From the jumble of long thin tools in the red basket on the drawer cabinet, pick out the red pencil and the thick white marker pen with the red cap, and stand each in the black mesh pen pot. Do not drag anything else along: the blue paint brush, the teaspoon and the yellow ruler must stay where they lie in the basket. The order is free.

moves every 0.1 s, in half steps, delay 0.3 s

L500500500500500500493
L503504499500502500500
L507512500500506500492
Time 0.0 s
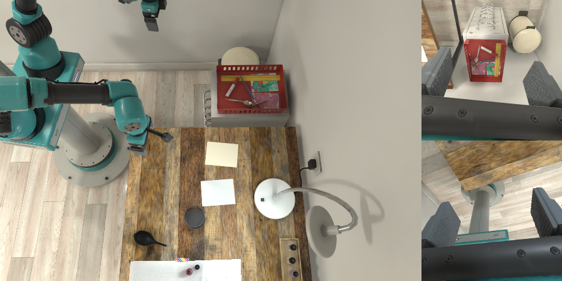C569 R439758349501600500485500401094 L445739462500600499514501599094

L517528499503512499500
L527542499504520501493
L537556495504528501500
L541566496506532499494
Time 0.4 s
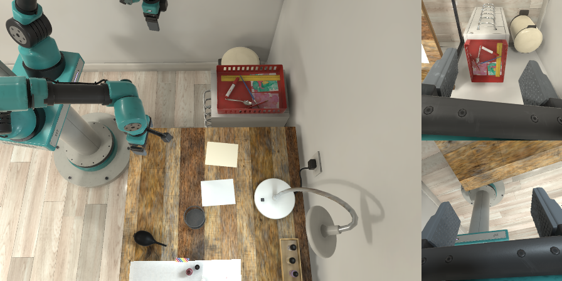C569 R439758349501600500485500401094 L447741462500600499517501599081

L545572497507534497500
L547572495506536499493
L548572493506536499500
L548574496507536497494
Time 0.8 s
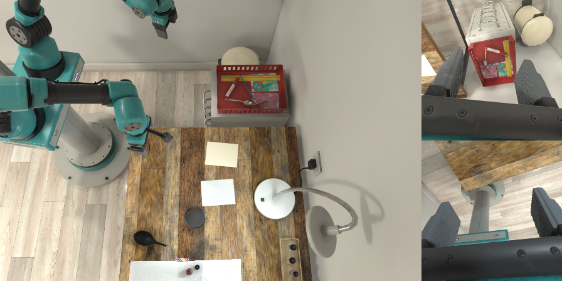C569 R439758349501600500485500401094 L455754462501600504538496592068

L548574496507536497500
L548576496507536500494
L548574496507536500500
L548574493507536497493
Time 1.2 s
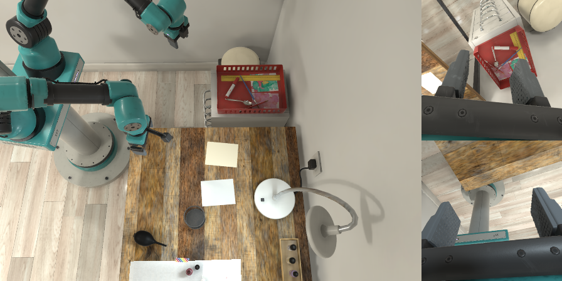C569 R439758349501600500485500401094 L465770461503600508562492578055

L548574493507536497500
L548576496506536499494
L548574496506536499500
L549574494507536497494
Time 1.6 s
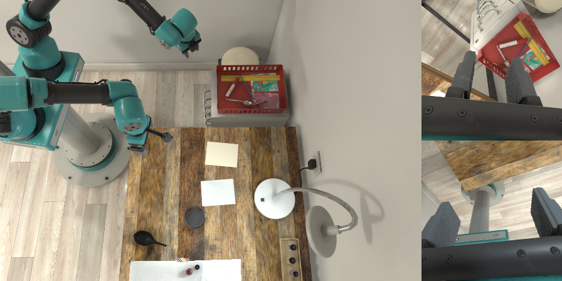C569 R439758349501600500485500401094 L476786459506599512580488558042

L549572494507536497500
L549574494506536499500
L549574494506536499500
L548574496507536497500
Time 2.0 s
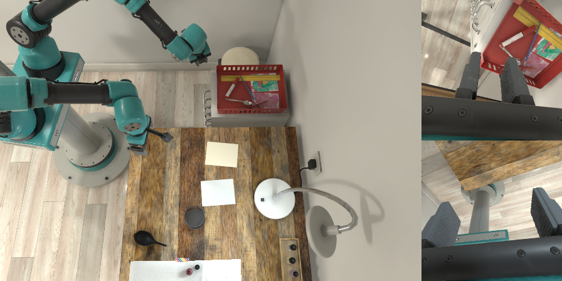C569 R439758349501600500485500401094 L487803458511598514593485534029

L547572495507536497500
L548572493506536499500
L549572494506534499500
L548572496507534497500
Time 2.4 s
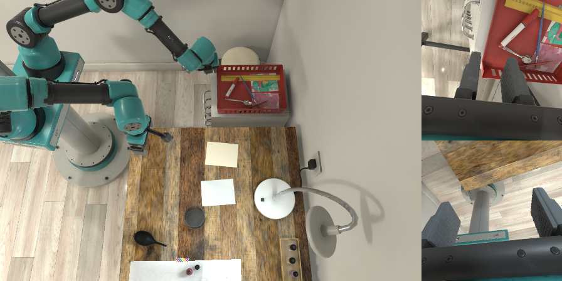C569 R439758349501600500485500401094 L497819457515598515598484506029

L548574493507536497500
L550574493507536497500
L545566494506532499500
L538558497506528499500
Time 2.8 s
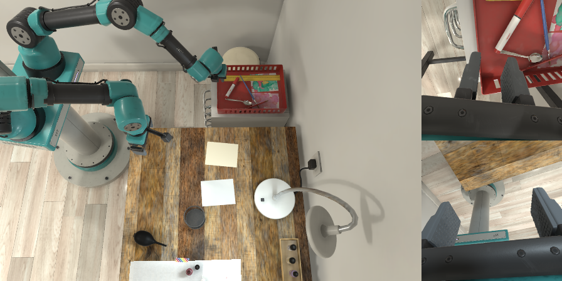C569 R439758349501600500485500401094 L508835456520597515596484479029

L531544497504522498500
L521526497501514498500
L511512498501508498500
L503506499
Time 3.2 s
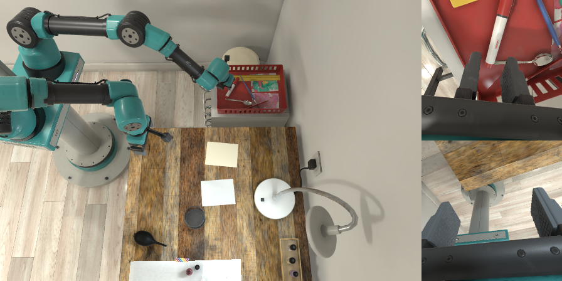C569 R439758349501600500485500401094 L517849455523596514589485456029

hold
hold
hold
L499504497
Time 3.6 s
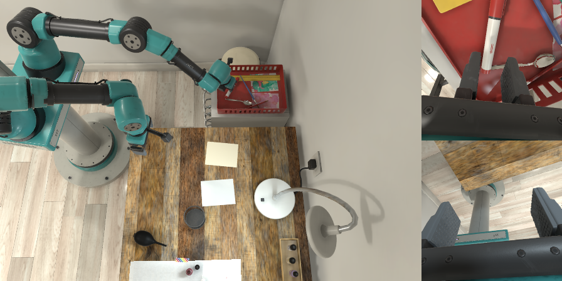C569 R439758349501600500485500401094 L519852455525596514586484452029

L497512493
L496522488
L494528487500498500500
L496532485
L496534488
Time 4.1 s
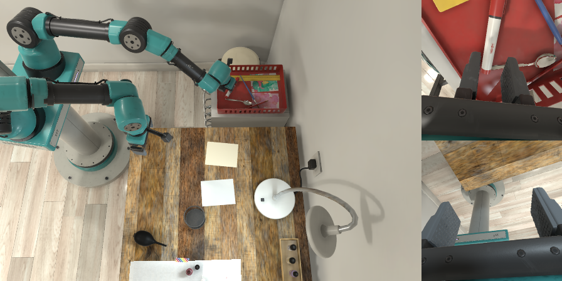C569 R439758349501600500485500401094 L518853454525596513586484452029

L498532492
L502524497
L503514499
L503508499
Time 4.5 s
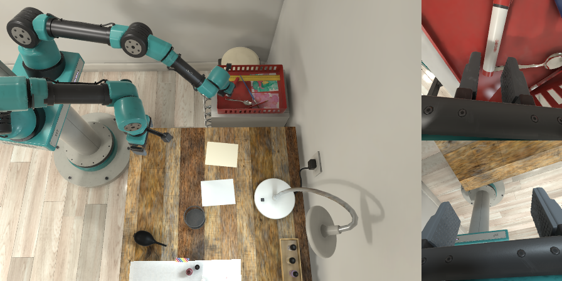C569 R439758349501600500485500401094 L517860451525596514587484452029

L500504500
hold
hold
L500500500500500500471
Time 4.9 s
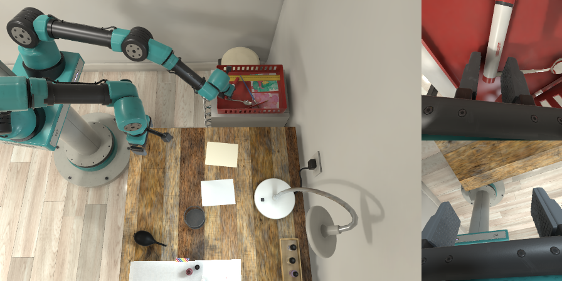C569 R439758349501600500485500401094 L518863451525596514587484452029

hold
hold
hold
hold
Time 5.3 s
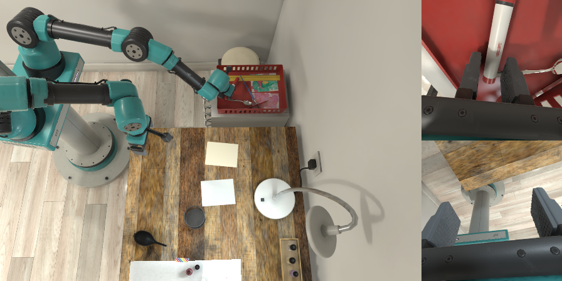C569 R439758349501600500485500401094 L518864451525596514587484452024

L500496500
L500490500
L500476500
L497464501
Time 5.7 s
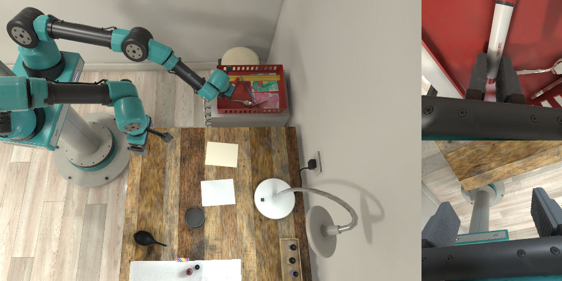C569 R439758349501600500485500401094 L518864451525596514587484452016

L494446501
L494434501
L494430501
L494440501
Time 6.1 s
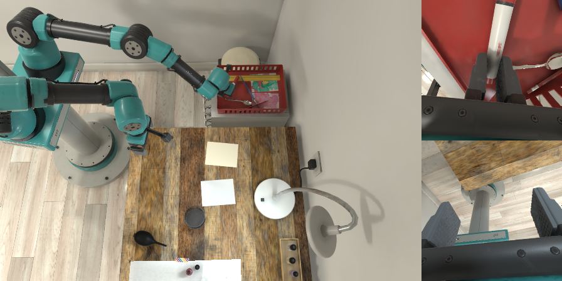C569 R439758349501600500485500401094 L518859451525596514587484452016

L496456502
L499474502
L500488500
hold
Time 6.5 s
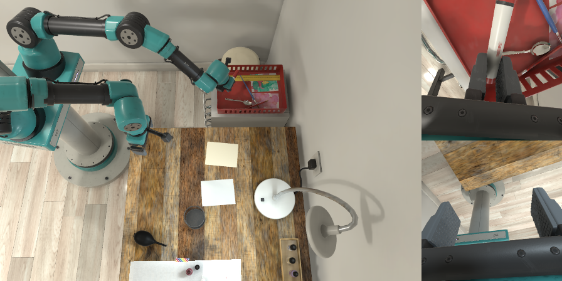C569 R439758349501600500485500401094 L516845451525596514586484452016

hold
hold
R500492500 L498494492499496497500
R500480500 L494486479497494493500
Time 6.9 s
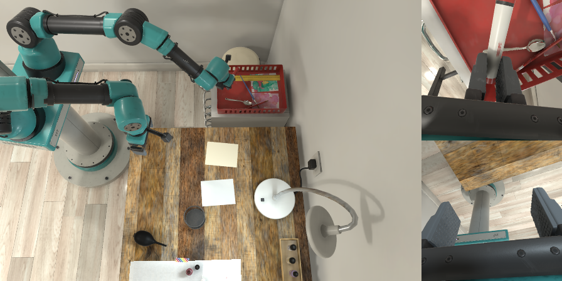C569 R439758349501600500485500401094 L516841451525596514587484452016

R500462500 L492472461496488488500
R501446498 L490464446495482482500
R501432498 L488452432493480478500
R500422500 L484448422492478476500
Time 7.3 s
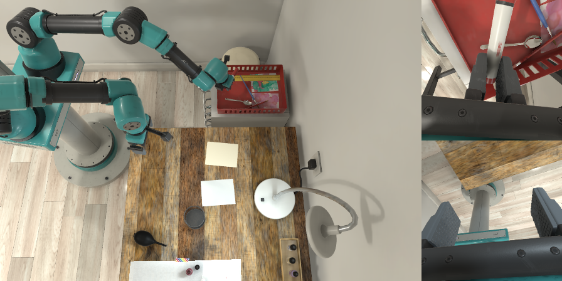C569 R439755349501600500485500401094 L515839448528595513588481456016

R500416500 L484444420489476473500
R501414498 L484442415486476474500
R501416498 L484442415483476475500
R501418498 L484442415481478475500
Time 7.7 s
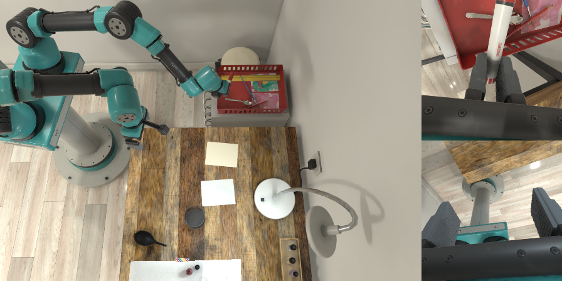C569 R439740348501600500485500401094 L513829433541590514589464472016

R501428498 L485444418479480474500
R501442498 L485444418478482476500
R501460498 L483444417477484477500
R500474500 L484440415474484478500
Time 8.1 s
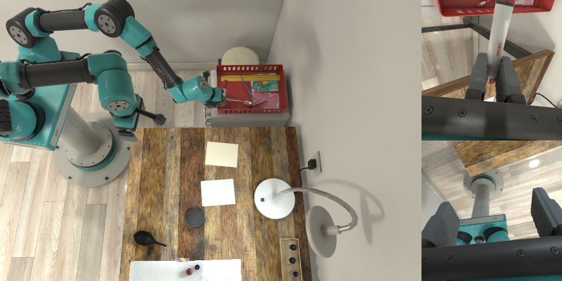C569 R439721348501600500485500401094 L509816414556582511583445493016

R500488500 L483442414471486478500
L483444414470486480500
L483442414469488482500
L483442414469490482500
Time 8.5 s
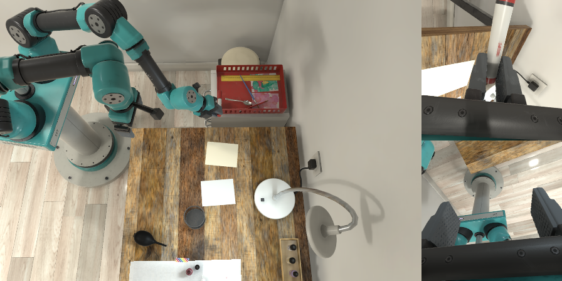C569 R439713348501600500485500401094 L505803396568573505572432514016

L483442414466492482500
L484446412465492484500
L481452409464494488500
L480464407465496491500
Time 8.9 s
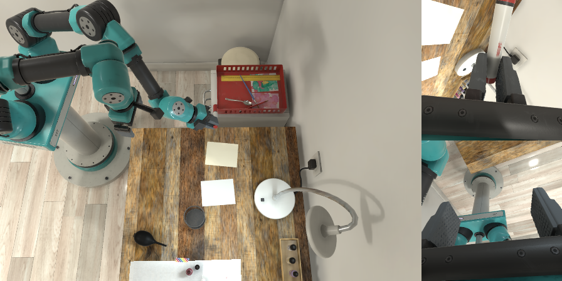C569 R439713348501600500485500401094 L501790377578563496560429537016

L477474401463498490500
L477484401462498492500
L476486398463500495500
L476490395462502496500
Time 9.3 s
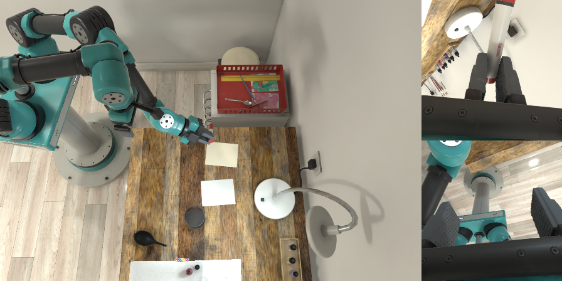C569 R439713348501600500485500401094 L497781356583553484552437558016

L476490395463502497500
L476488395462504499500
L475488392461506501500
L476490395462506503500
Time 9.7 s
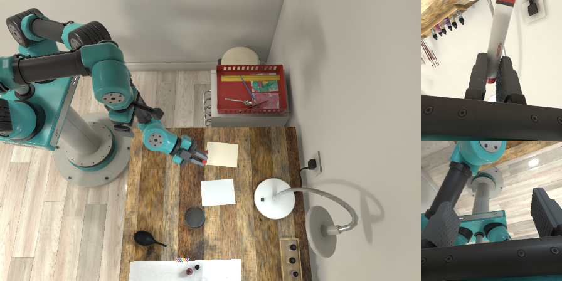C569 R439713348501600500485500401094 L491778334585543470549454574016

L474494394463506505500
L475496400467506507500
L478502411470508506500
L483504428475506505500
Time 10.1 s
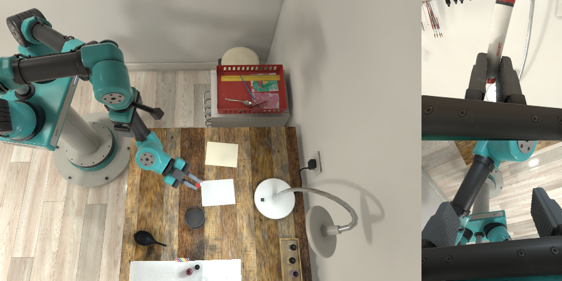C569 R439713348501600500485500401094 L486776311583535456553477582016

L490508453482504505500
L494508472491504503500
L499504487
L499502494498500499500
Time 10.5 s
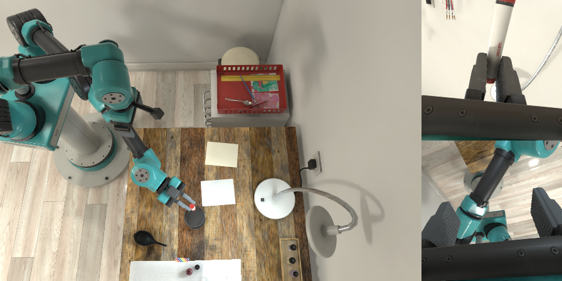C569 R439713348501600500485500401094 L481776293579529446557497582016

L500500500
hold
L499500502
L501510503501500503500
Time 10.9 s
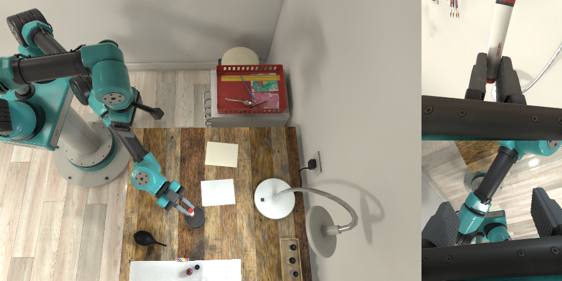C569 R439713348501600500485500401094 L481777290579527444558500582016

L501520506499500504500
L499538509500502507500
L499554512499502509500
L502568508498500511500
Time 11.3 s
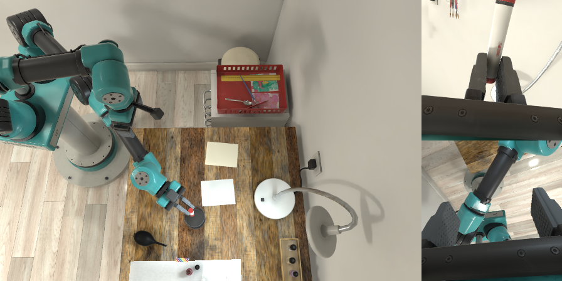C569 R439713348501600500485500401094 L481778291578528445558501582016

L501576506498500511500
L501570503497500508500
L502556504
L502544501499500502500
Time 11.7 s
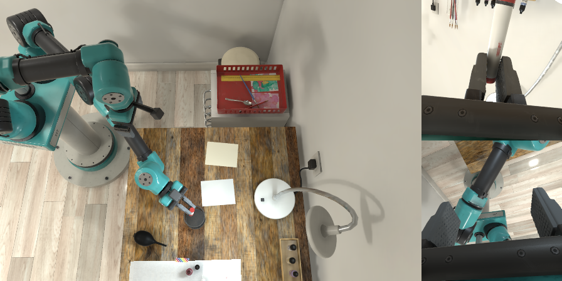C569 R439713348501600500485500401094 L481791292576533444558506581016

L502534501
L500520500499500502500
L500512500499500502516
hold
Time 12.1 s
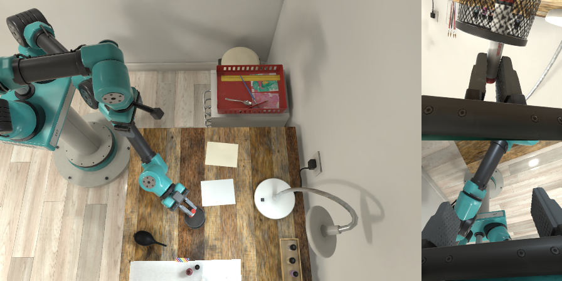C569 R439713348501600500485500401094 L481802293575534443558508581016

hold
hold
hold
hold
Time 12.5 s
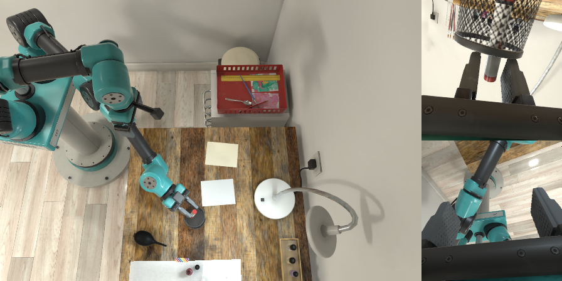C569 R439713348501600500485500401094 L481805293575535443558509581032

hold
hold
L496494502
L490486508500500500503
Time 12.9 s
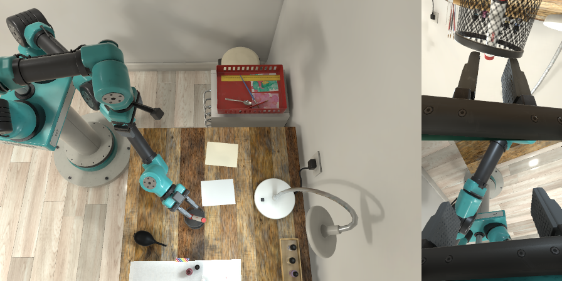C569 R439713348501600500485500401094 L481805293575535443558509581032

L485474516503502499500
L483468525506502499505
L489468538511502495500
L498480549519504493500
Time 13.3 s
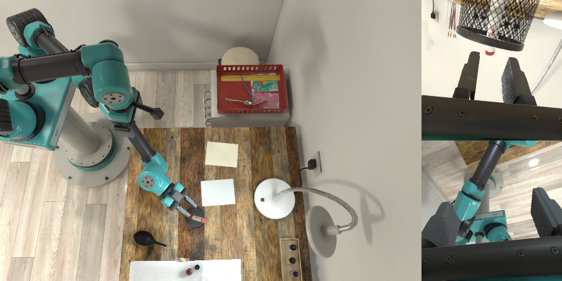C569 R439713348501600500485500401094 L480803294575535443558509581035

L513492557525508491500
L521502562530508487505
L526508565533508486500
L526508565534510484504
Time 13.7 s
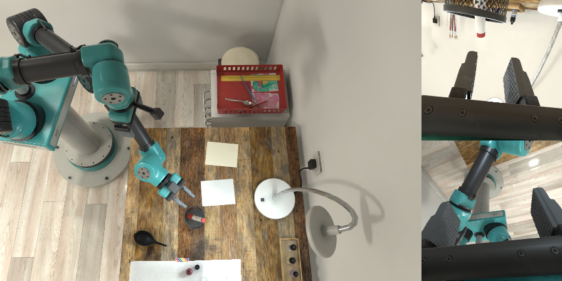C569 R439713348501600500485500401094 L478797303575537445560497580037

L528510569536510485500
L528508569535510487500
L528508569533510486500
L528510569533510486505
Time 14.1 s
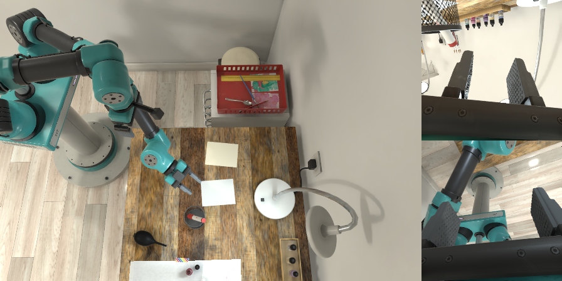C569 R439713348501600500485500401094 L484799318576542450564471571046

L528508569533510486500
L529508572533510486503
L529508572535510487500
L529508572534510489500
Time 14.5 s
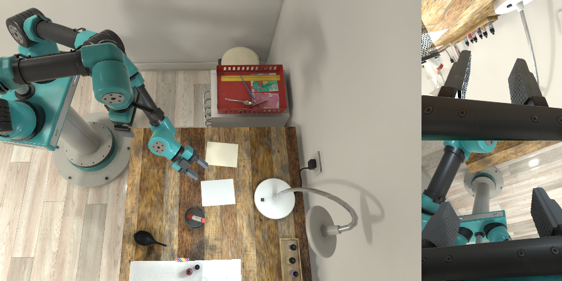C569 R439713348501600500485500401094 L490800333577546455564447556051

L529508572534512489500
L530508575534512489506
L529510572534512489500
L531510573534512489500
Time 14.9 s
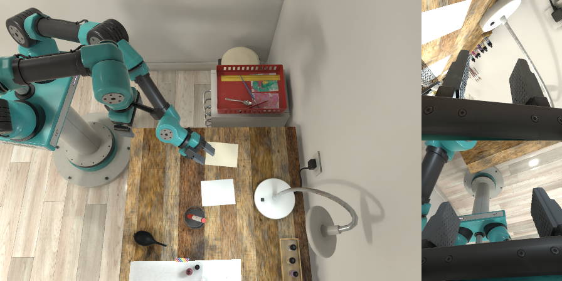C569 R439713348501600500485500401094 L496802349578549461562429534054

L531508576534512489500
L531508576534512492505
L531510576534512492500
L531512576534512492505
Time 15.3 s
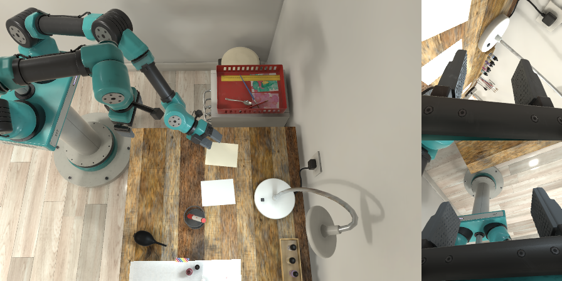C569 R439713348501600500485500401094 L503804365579552467557418508060

L531518576534514492500
L531522573534514492500
L531528573533514493500
L532532571535514494500
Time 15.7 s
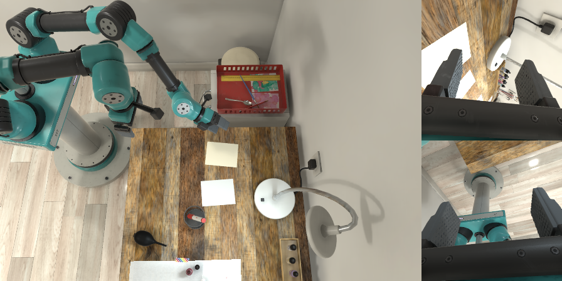C569 R439713348501600500485500401094 L510807382579554473551416481070

L532534571535514494500
L531536573535514494503
L532534574535514494500
L532536574534514496500
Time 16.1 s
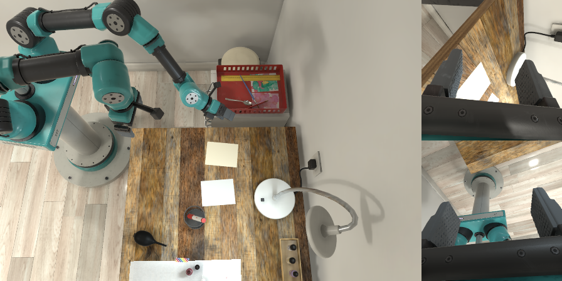C569 R439713348501600500485500401094 L517813398580557479543422454070

L533536573534516496500
L532536574534516496500
L532536574534514496500
L534536575535514497500
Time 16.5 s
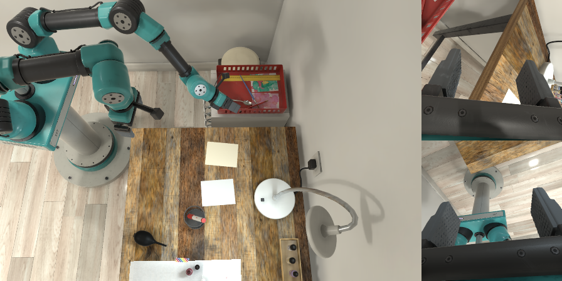C569 R439713348501600500485500401094 L524821414580559485534436431073

L533538573535516497500
L533540570534516496500
L530550556534518496500
L529558543534518496500
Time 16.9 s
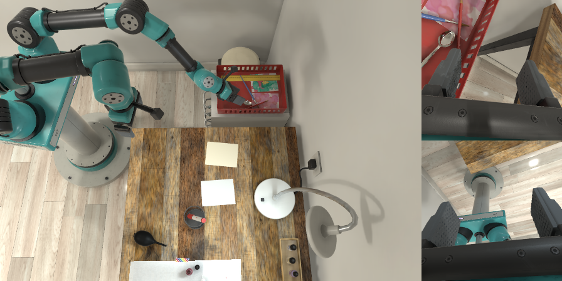C569 R439713348501600500485500401094 L532829430580560491523456413073

L526568527531518497500
L522568510529518495500
L519564501527516496500
L516554498521514497500
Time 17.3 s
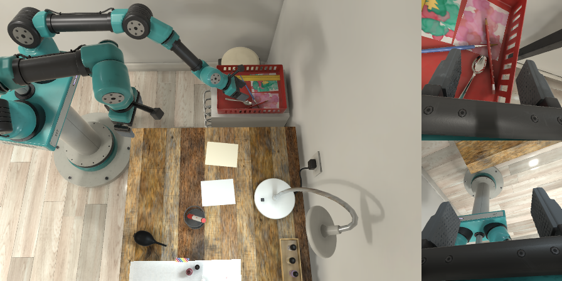C569 R439713348501600500485500401094 L538840442580559495509480402073

L511534495514510497500
L505522496508506498500
L502510497504502498500
hold
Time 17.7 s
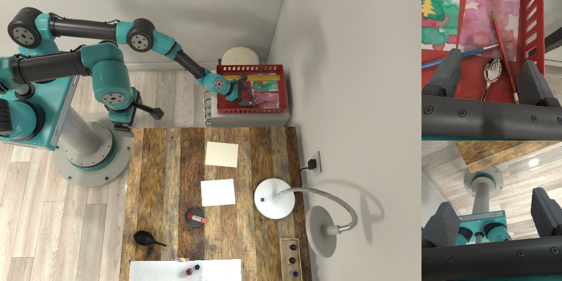C569 R439713348501600500485500401094 L542853442581558496497498400073

hold
hold
L502502497
L504504493
L507508490
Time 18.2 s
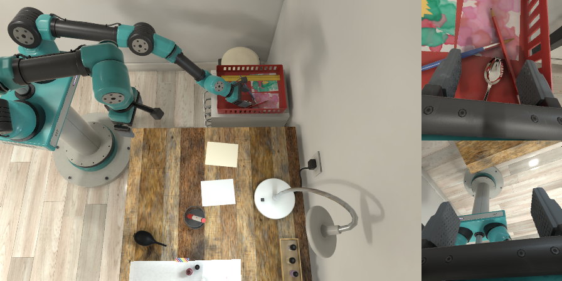C569 R439713348501600500485500401094 L542855442582558497496500400073

L509512487
L508516488
L506516492
L503516495
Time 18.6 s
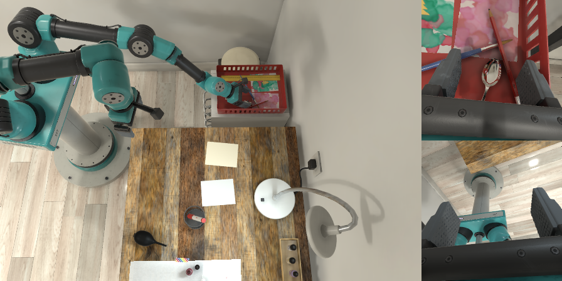C569 R439713348501600500485500401094 L543856440582558496496500400073

L501516496
L500512500
L502510501
L499504504
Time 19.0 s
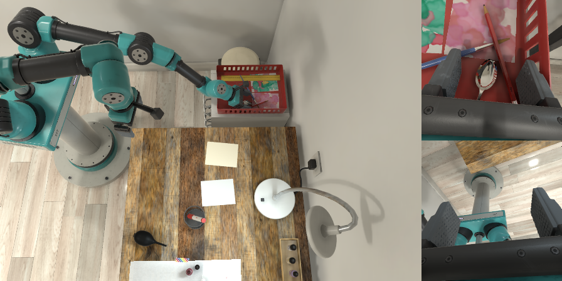C569 R439713348501600500485500401094 L545859438582558496495500400073

L497500508
L497498515
L496502517
L496500517
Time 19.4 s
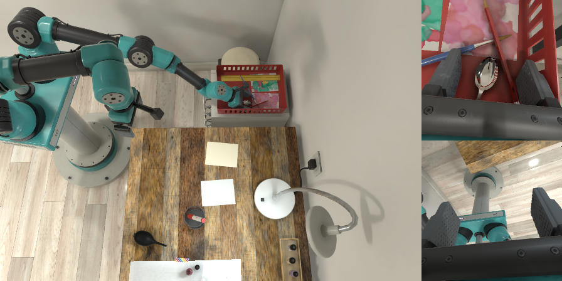C569 R439713348501600500485500401094 L545862438582558496495500400073

L497500512
hold
hold
hold
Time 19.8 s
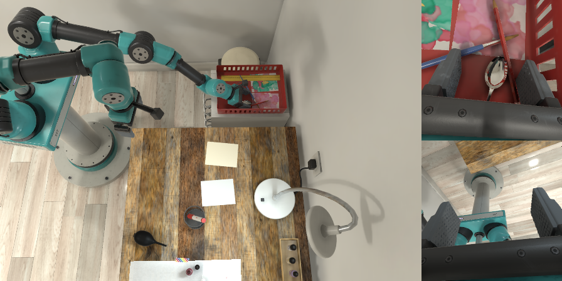C569 R439713348501600500485500401094 L544861442582557497496500400073

hold
L492502494499500504500
L482502491499500509500
L473502487501500513500
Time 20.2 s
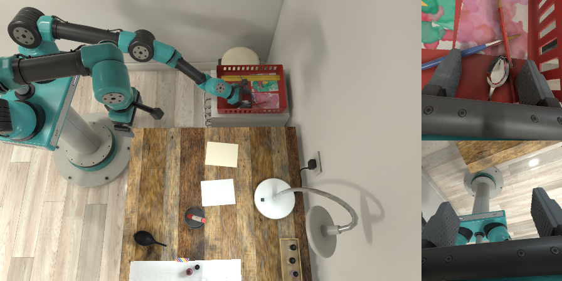C569 R439713348501600500485500401094 L544861443582557497496500400073

L466502487502502516500
L466502490500502514500
L473502497499502512500
L486502500
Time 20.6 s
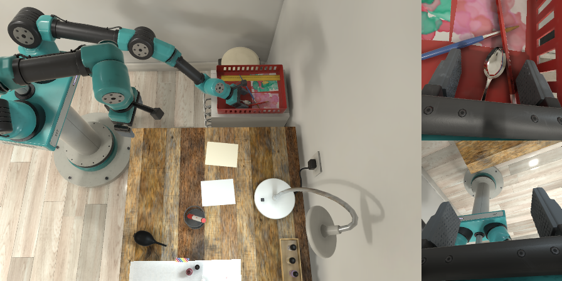C569 R439713348501600500485500401094 L540862441578562497496500400073

L496500507501502503500
L499500512501502503500
L499500516501502503500
L500500514
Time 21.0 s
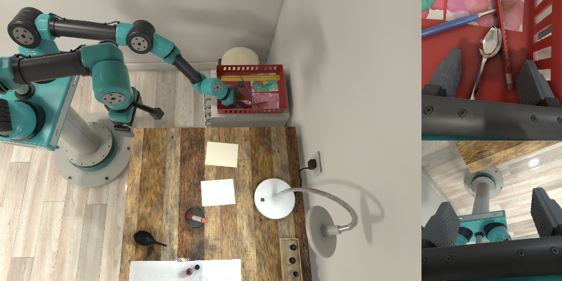C569 R439713348501600500485500401094 L535862439573568495494500400073

L501498510
L500492500501502503500
L501484496
L502480494501502503500
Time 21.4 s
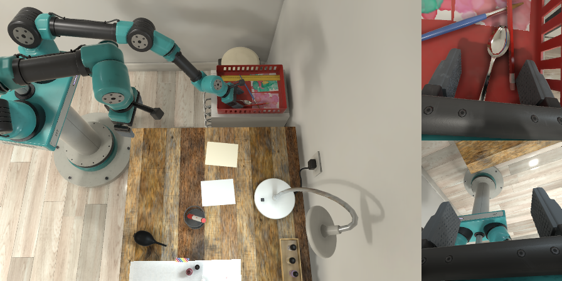C569 R439713348501600500485500401094 L535862443572569495493500400073

L502480497501502503485
L501486496499504502500
L500496493499504502477
L499502487499506504500
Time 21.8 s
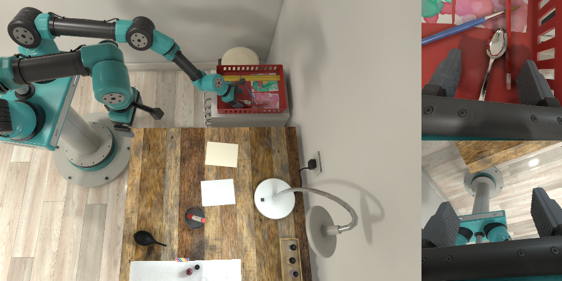C569 R439713348501600500485500401094 L535859442571571494491500400073

L499502480500510507480
L499502480499510509500
L501502481498508506486
L500500486499506504500
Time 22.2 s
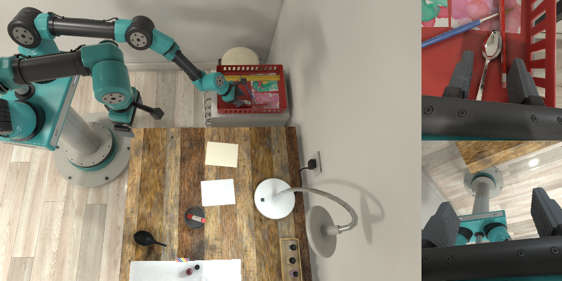C569 R439713348501600500485500401094 L535858440569572491488499401044

L499500490501504503500
L499500494501502503500
hold
L500498500500500500500
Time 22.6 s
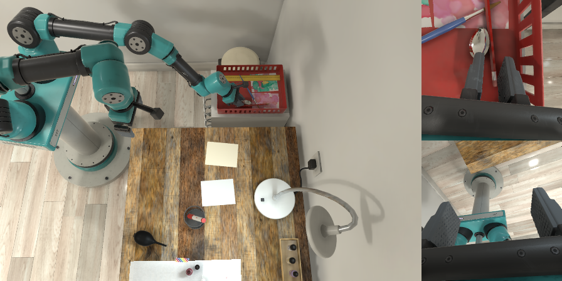C569 R439713348501600500485500401094 L535858436564575486481497402022

hold
L500500500
hold
hold
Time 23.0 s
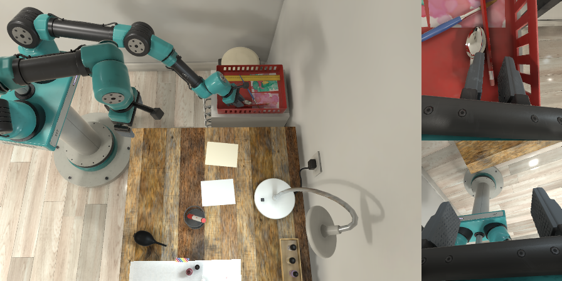C569 R439713348501600500485500401094 L535858436564576485480497402022

L501506498
L502512497
L501518496
L499522497503498499500
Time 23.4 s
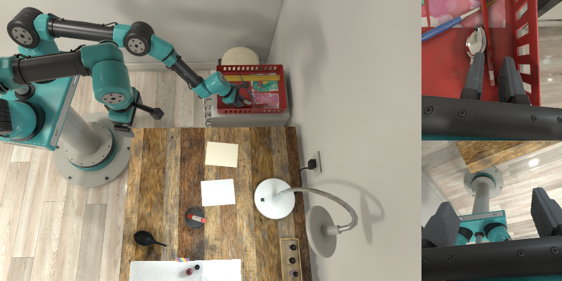C569 R439713348501600500485500401094 L535858436564576485480497402022

L501518498
L501512498
hold
hold
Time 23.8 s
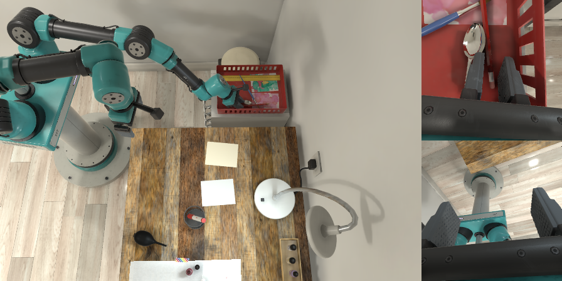C569 R439713348501600500485500401094 L535862435564576487481498402022

L500500500500500500497
hold
L500500500500500500497
hold
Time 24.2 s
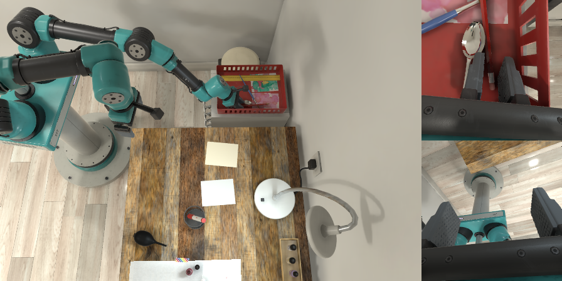C569 R439713348501600500485500401094 L535863435564576487481499402022

L500500500500500500497
hold
L500500500500500500497
hold
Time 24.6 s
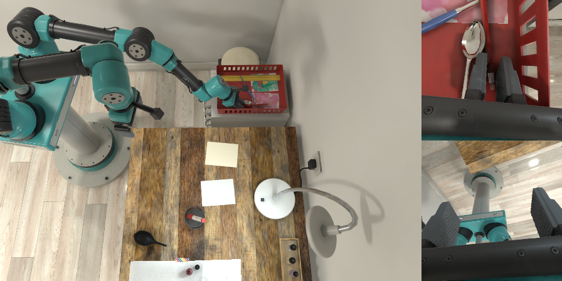C569 R439713348501600500485500401094 L535863435564576487481499402013

L502500501500500500497
hold
hold
hold
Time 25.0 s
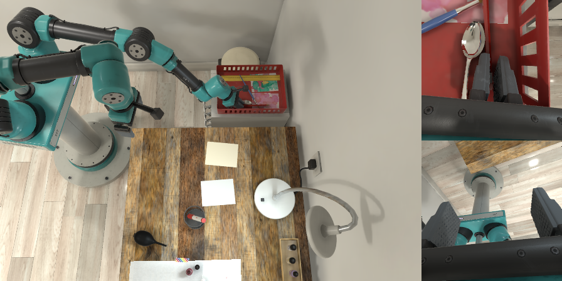C569 R439713348501600500485500401094 L535863435564576487481499402008

hold
hold
hold
hold
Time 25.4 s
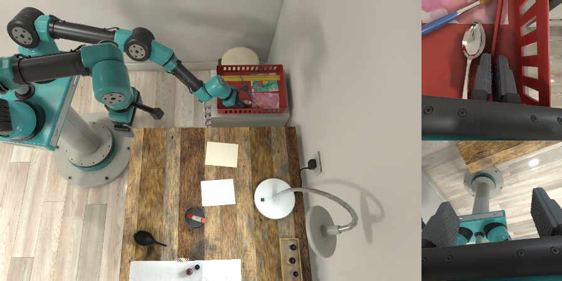C569 R439713348501600500485500401094 L535863435564576487481499402007

L499496502
L499488502
L496474502
L492460502
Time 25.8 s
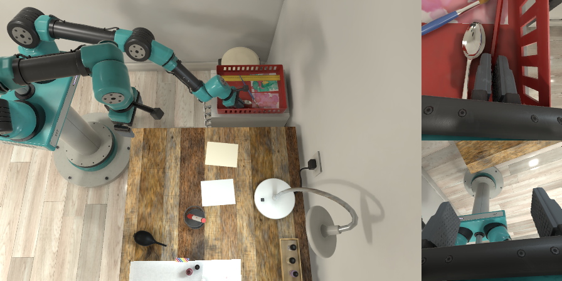C569 R439713348501600500485500401094 L535863435564576487481499402007

L485440504
L481428504
L478424504
L479434503
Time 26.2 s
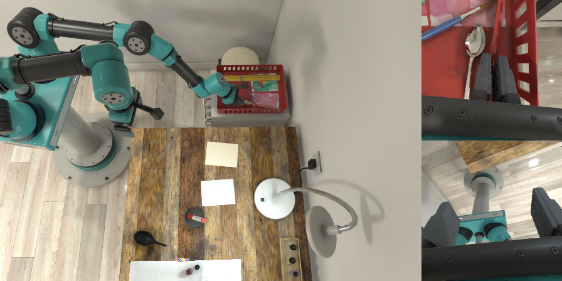C569 R439713348501600500485500401094 L534856435564576487481499402007

L484448502
L490470501
L496486499
hold
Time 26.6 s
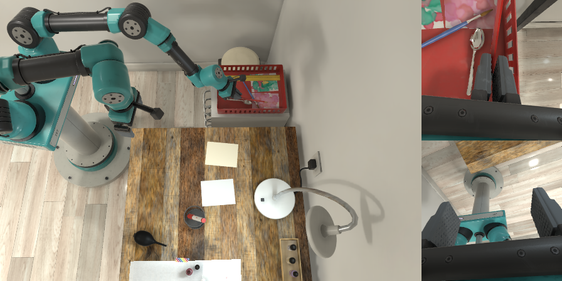C569 R439713348501600500485500401094 L530841436564576487481499402007

hold
hold
L497496493497498501500
L491490484493492500500
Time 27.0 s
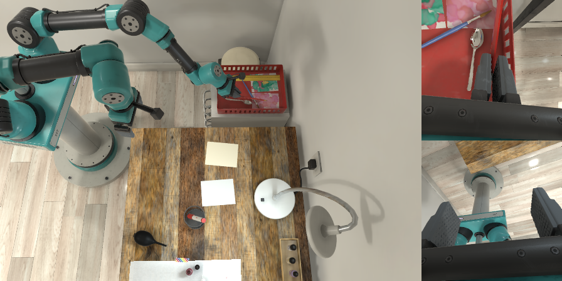C569 R439713348501600500485500401094 L529838436564576487481499402007

L484480470490486501500
L479472460484482502500
L473462446479476503500
L470458440478472504500
L468458436476472503500
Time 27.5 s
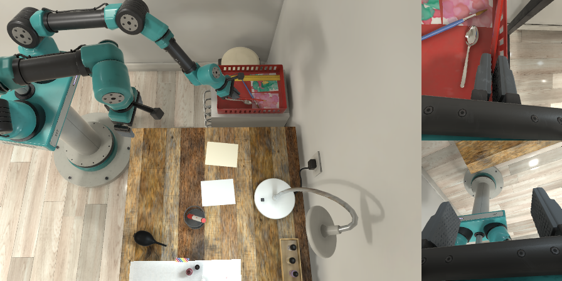C569 R439713348501600500485500401094 L527836433564575487487494401007

L470458437476472501500
L470460437476472501500
L470458437473472501500
L470458440473474501500
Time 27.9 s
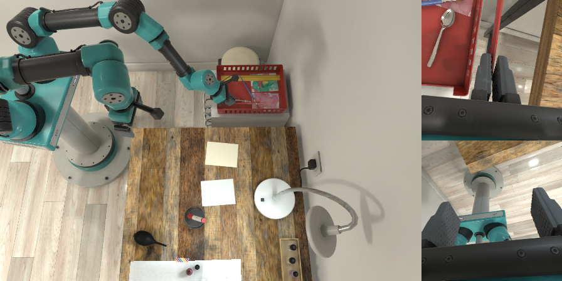C569 R439713348501600500485500401094 L521827420565575487507477403007

L470462440474476500500
L472460441474474500500
L471462442471476500500
L472460441471476500500
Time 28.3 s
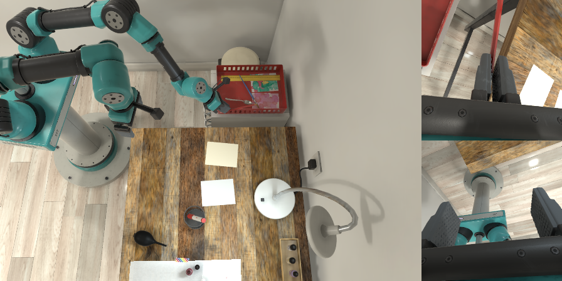C569 R439713348501600500485500401094 L514818406567573486526459413007

L472460441471476500500
L472460441469478499500
L474462445469478499500
L473464443468478501500
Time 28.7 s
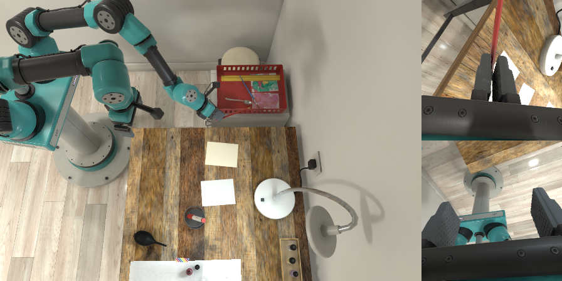C569 R439713348501600500485500401094 L508809394571569485541442430007

L473464443468480501500
L474464445468480501500
L474466445468480501500
L475468443468480501500
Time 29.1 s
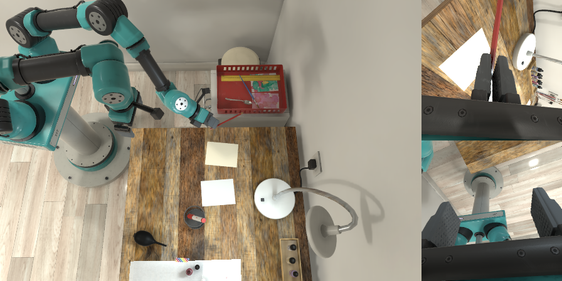C569 R439713348501600500485500401094 L501801381574565481551428453007

L477472441467482502500
L477476441467482502500
L477476441467482502500
L477476441466484504500
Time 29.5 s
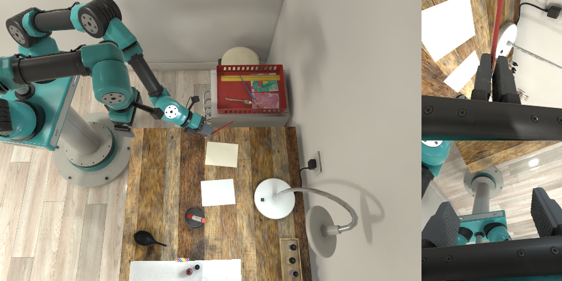C569 R439713348501600500485500401094 L496793369576561478557420480007

L478476442466486504500
L477476441466486504500
L478478442466486504500
L478478442465486506500
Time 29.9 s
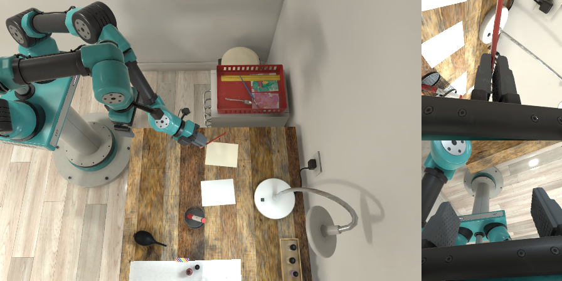C569 R439713348501600500485500401094 L491788356578556473560420508007

L477478444465486506500
L477476444465486506500
L478478447465488506500
L479478445465488506500
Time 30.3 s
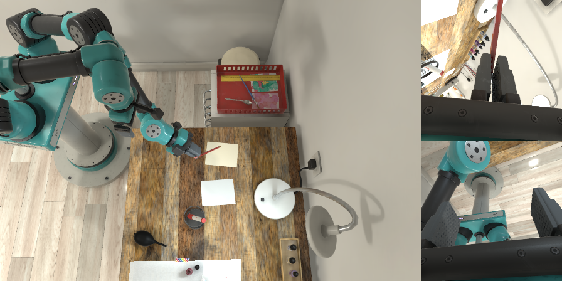C569 R439713348501600500485500401094 L486783343579552468561428535007

L480478446466488508500
L479480448466490508500
L479478448466490508500
L478480447466490508500
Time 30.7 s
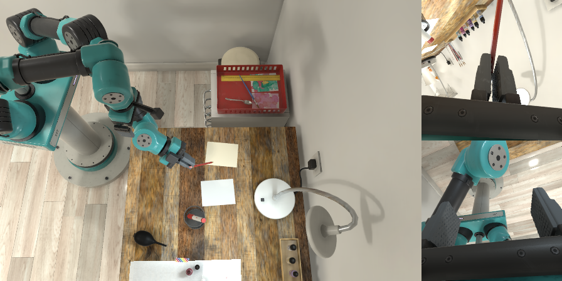C569 R439713348501600500485500401094 L481778331581546463559444558007

L476482446466490508500
L479488448465490510500
L478494450466492511500
L479500452469494511500
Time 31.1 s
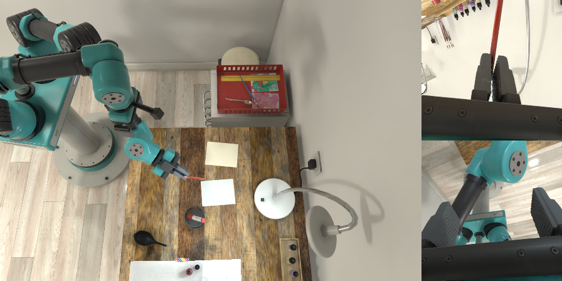C569 R439713348501600500485500401094 L476773319581541458556465575007

L482502459475494509500
L487504472483496508500
L492502483489498505500
L497500493494498501500
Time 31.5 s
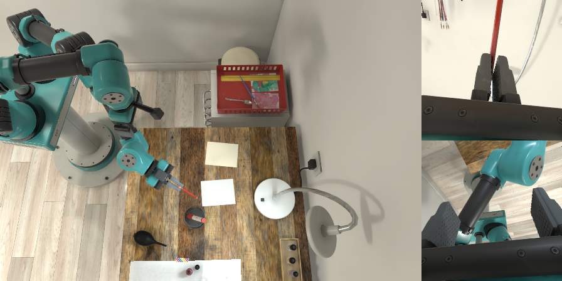C569 R439713348501600500485500401094 L471772308581537454553490584007

hold
hold
hold
L504508498
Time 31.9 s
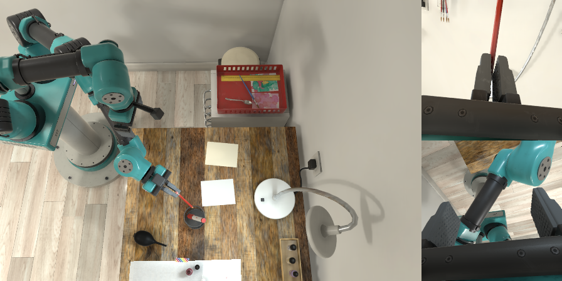C569 R439713348501600500485500401094 L469772304581535452551500586007

L506516494
L510528492498500499500
L513538492498500496500
L516554491
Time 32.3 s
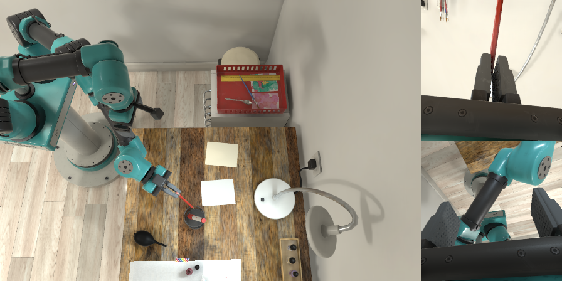C569 R439713348501600500485500401094 L470773304581535452551500586007

L515562488
L514564490
L513562492
L511552495
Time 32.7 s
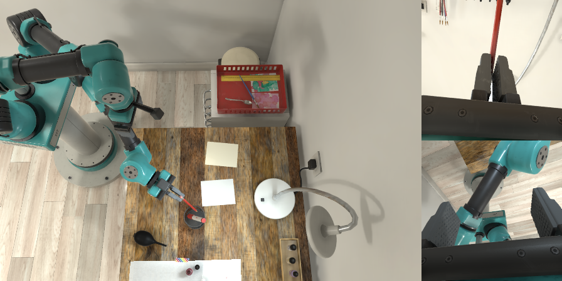C569 R439713348501600500485500401094 L473783302581534452551500586007

L508546496
L508534496
L505524496
L503514499
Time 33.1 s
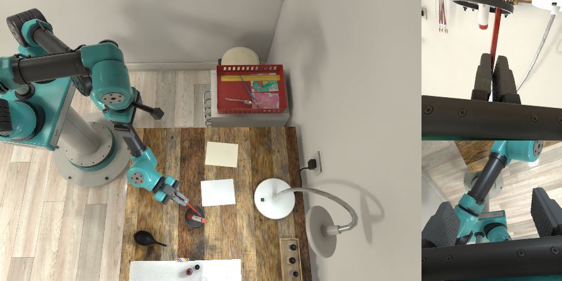C569 R439713348501600500485500401094 L475796300581534452551500586007

L500510500500500500513
L501504498
hold
L500500500
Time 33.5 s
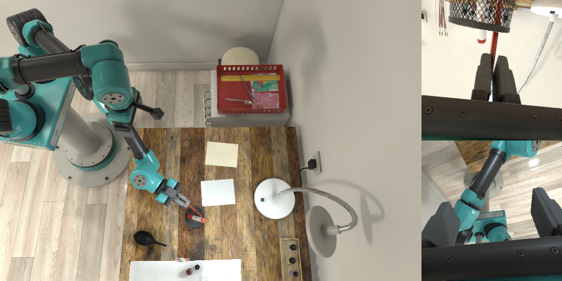C569 R439713348501600500485500401094 L476800299581533452551500586008

hold
hold
L495496504500500500514
L488494507500500500528
L480488513
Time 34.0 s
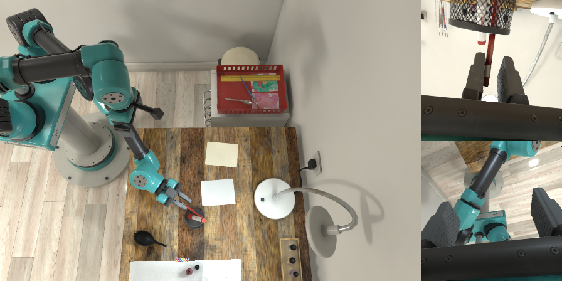C569 R439713348501600500485500401094 L476801299581533452551500586020

L469484518500500500529
L460472524
L451464527500500500525
L446452531
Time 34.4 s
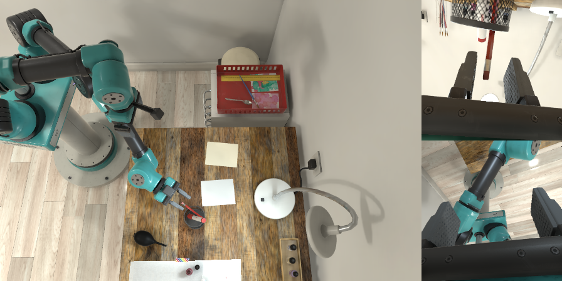C569 R439713348501600500485500401094 L474800301581533452551500586042

L442448533500500500521
L445448533
L452454528502500501509
L465466520
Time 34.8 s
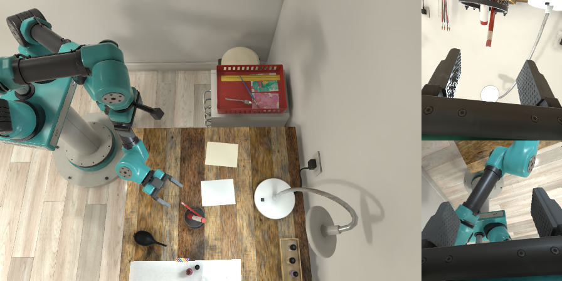C569 R439713348501600500485500401094 L463792307581533452551500586076

L480480513
L492492504
hold
hold
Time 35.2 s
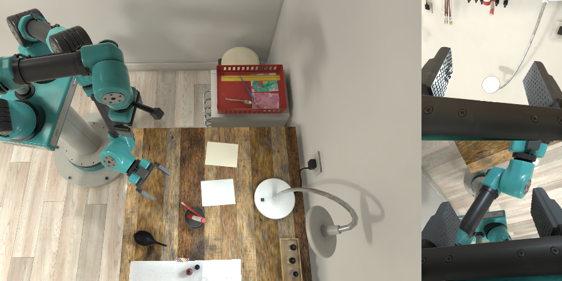C569 R439713348501600500485500401094 L453782313581533452551500586094

hold
hold
hold
hold
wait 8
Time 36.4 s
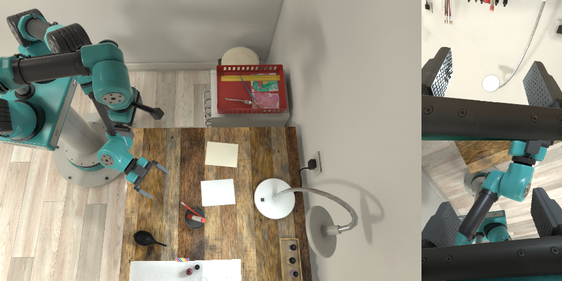C569 R439713348501600500485500401094 L452781314581533452551500586094

hold
hold
hold
hold
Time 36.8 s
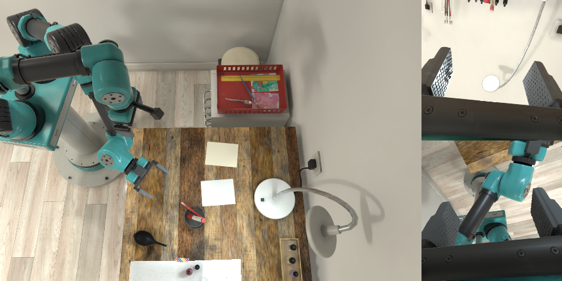C569 R439713348501600500485500401094 L452781314581533452551500586094

done
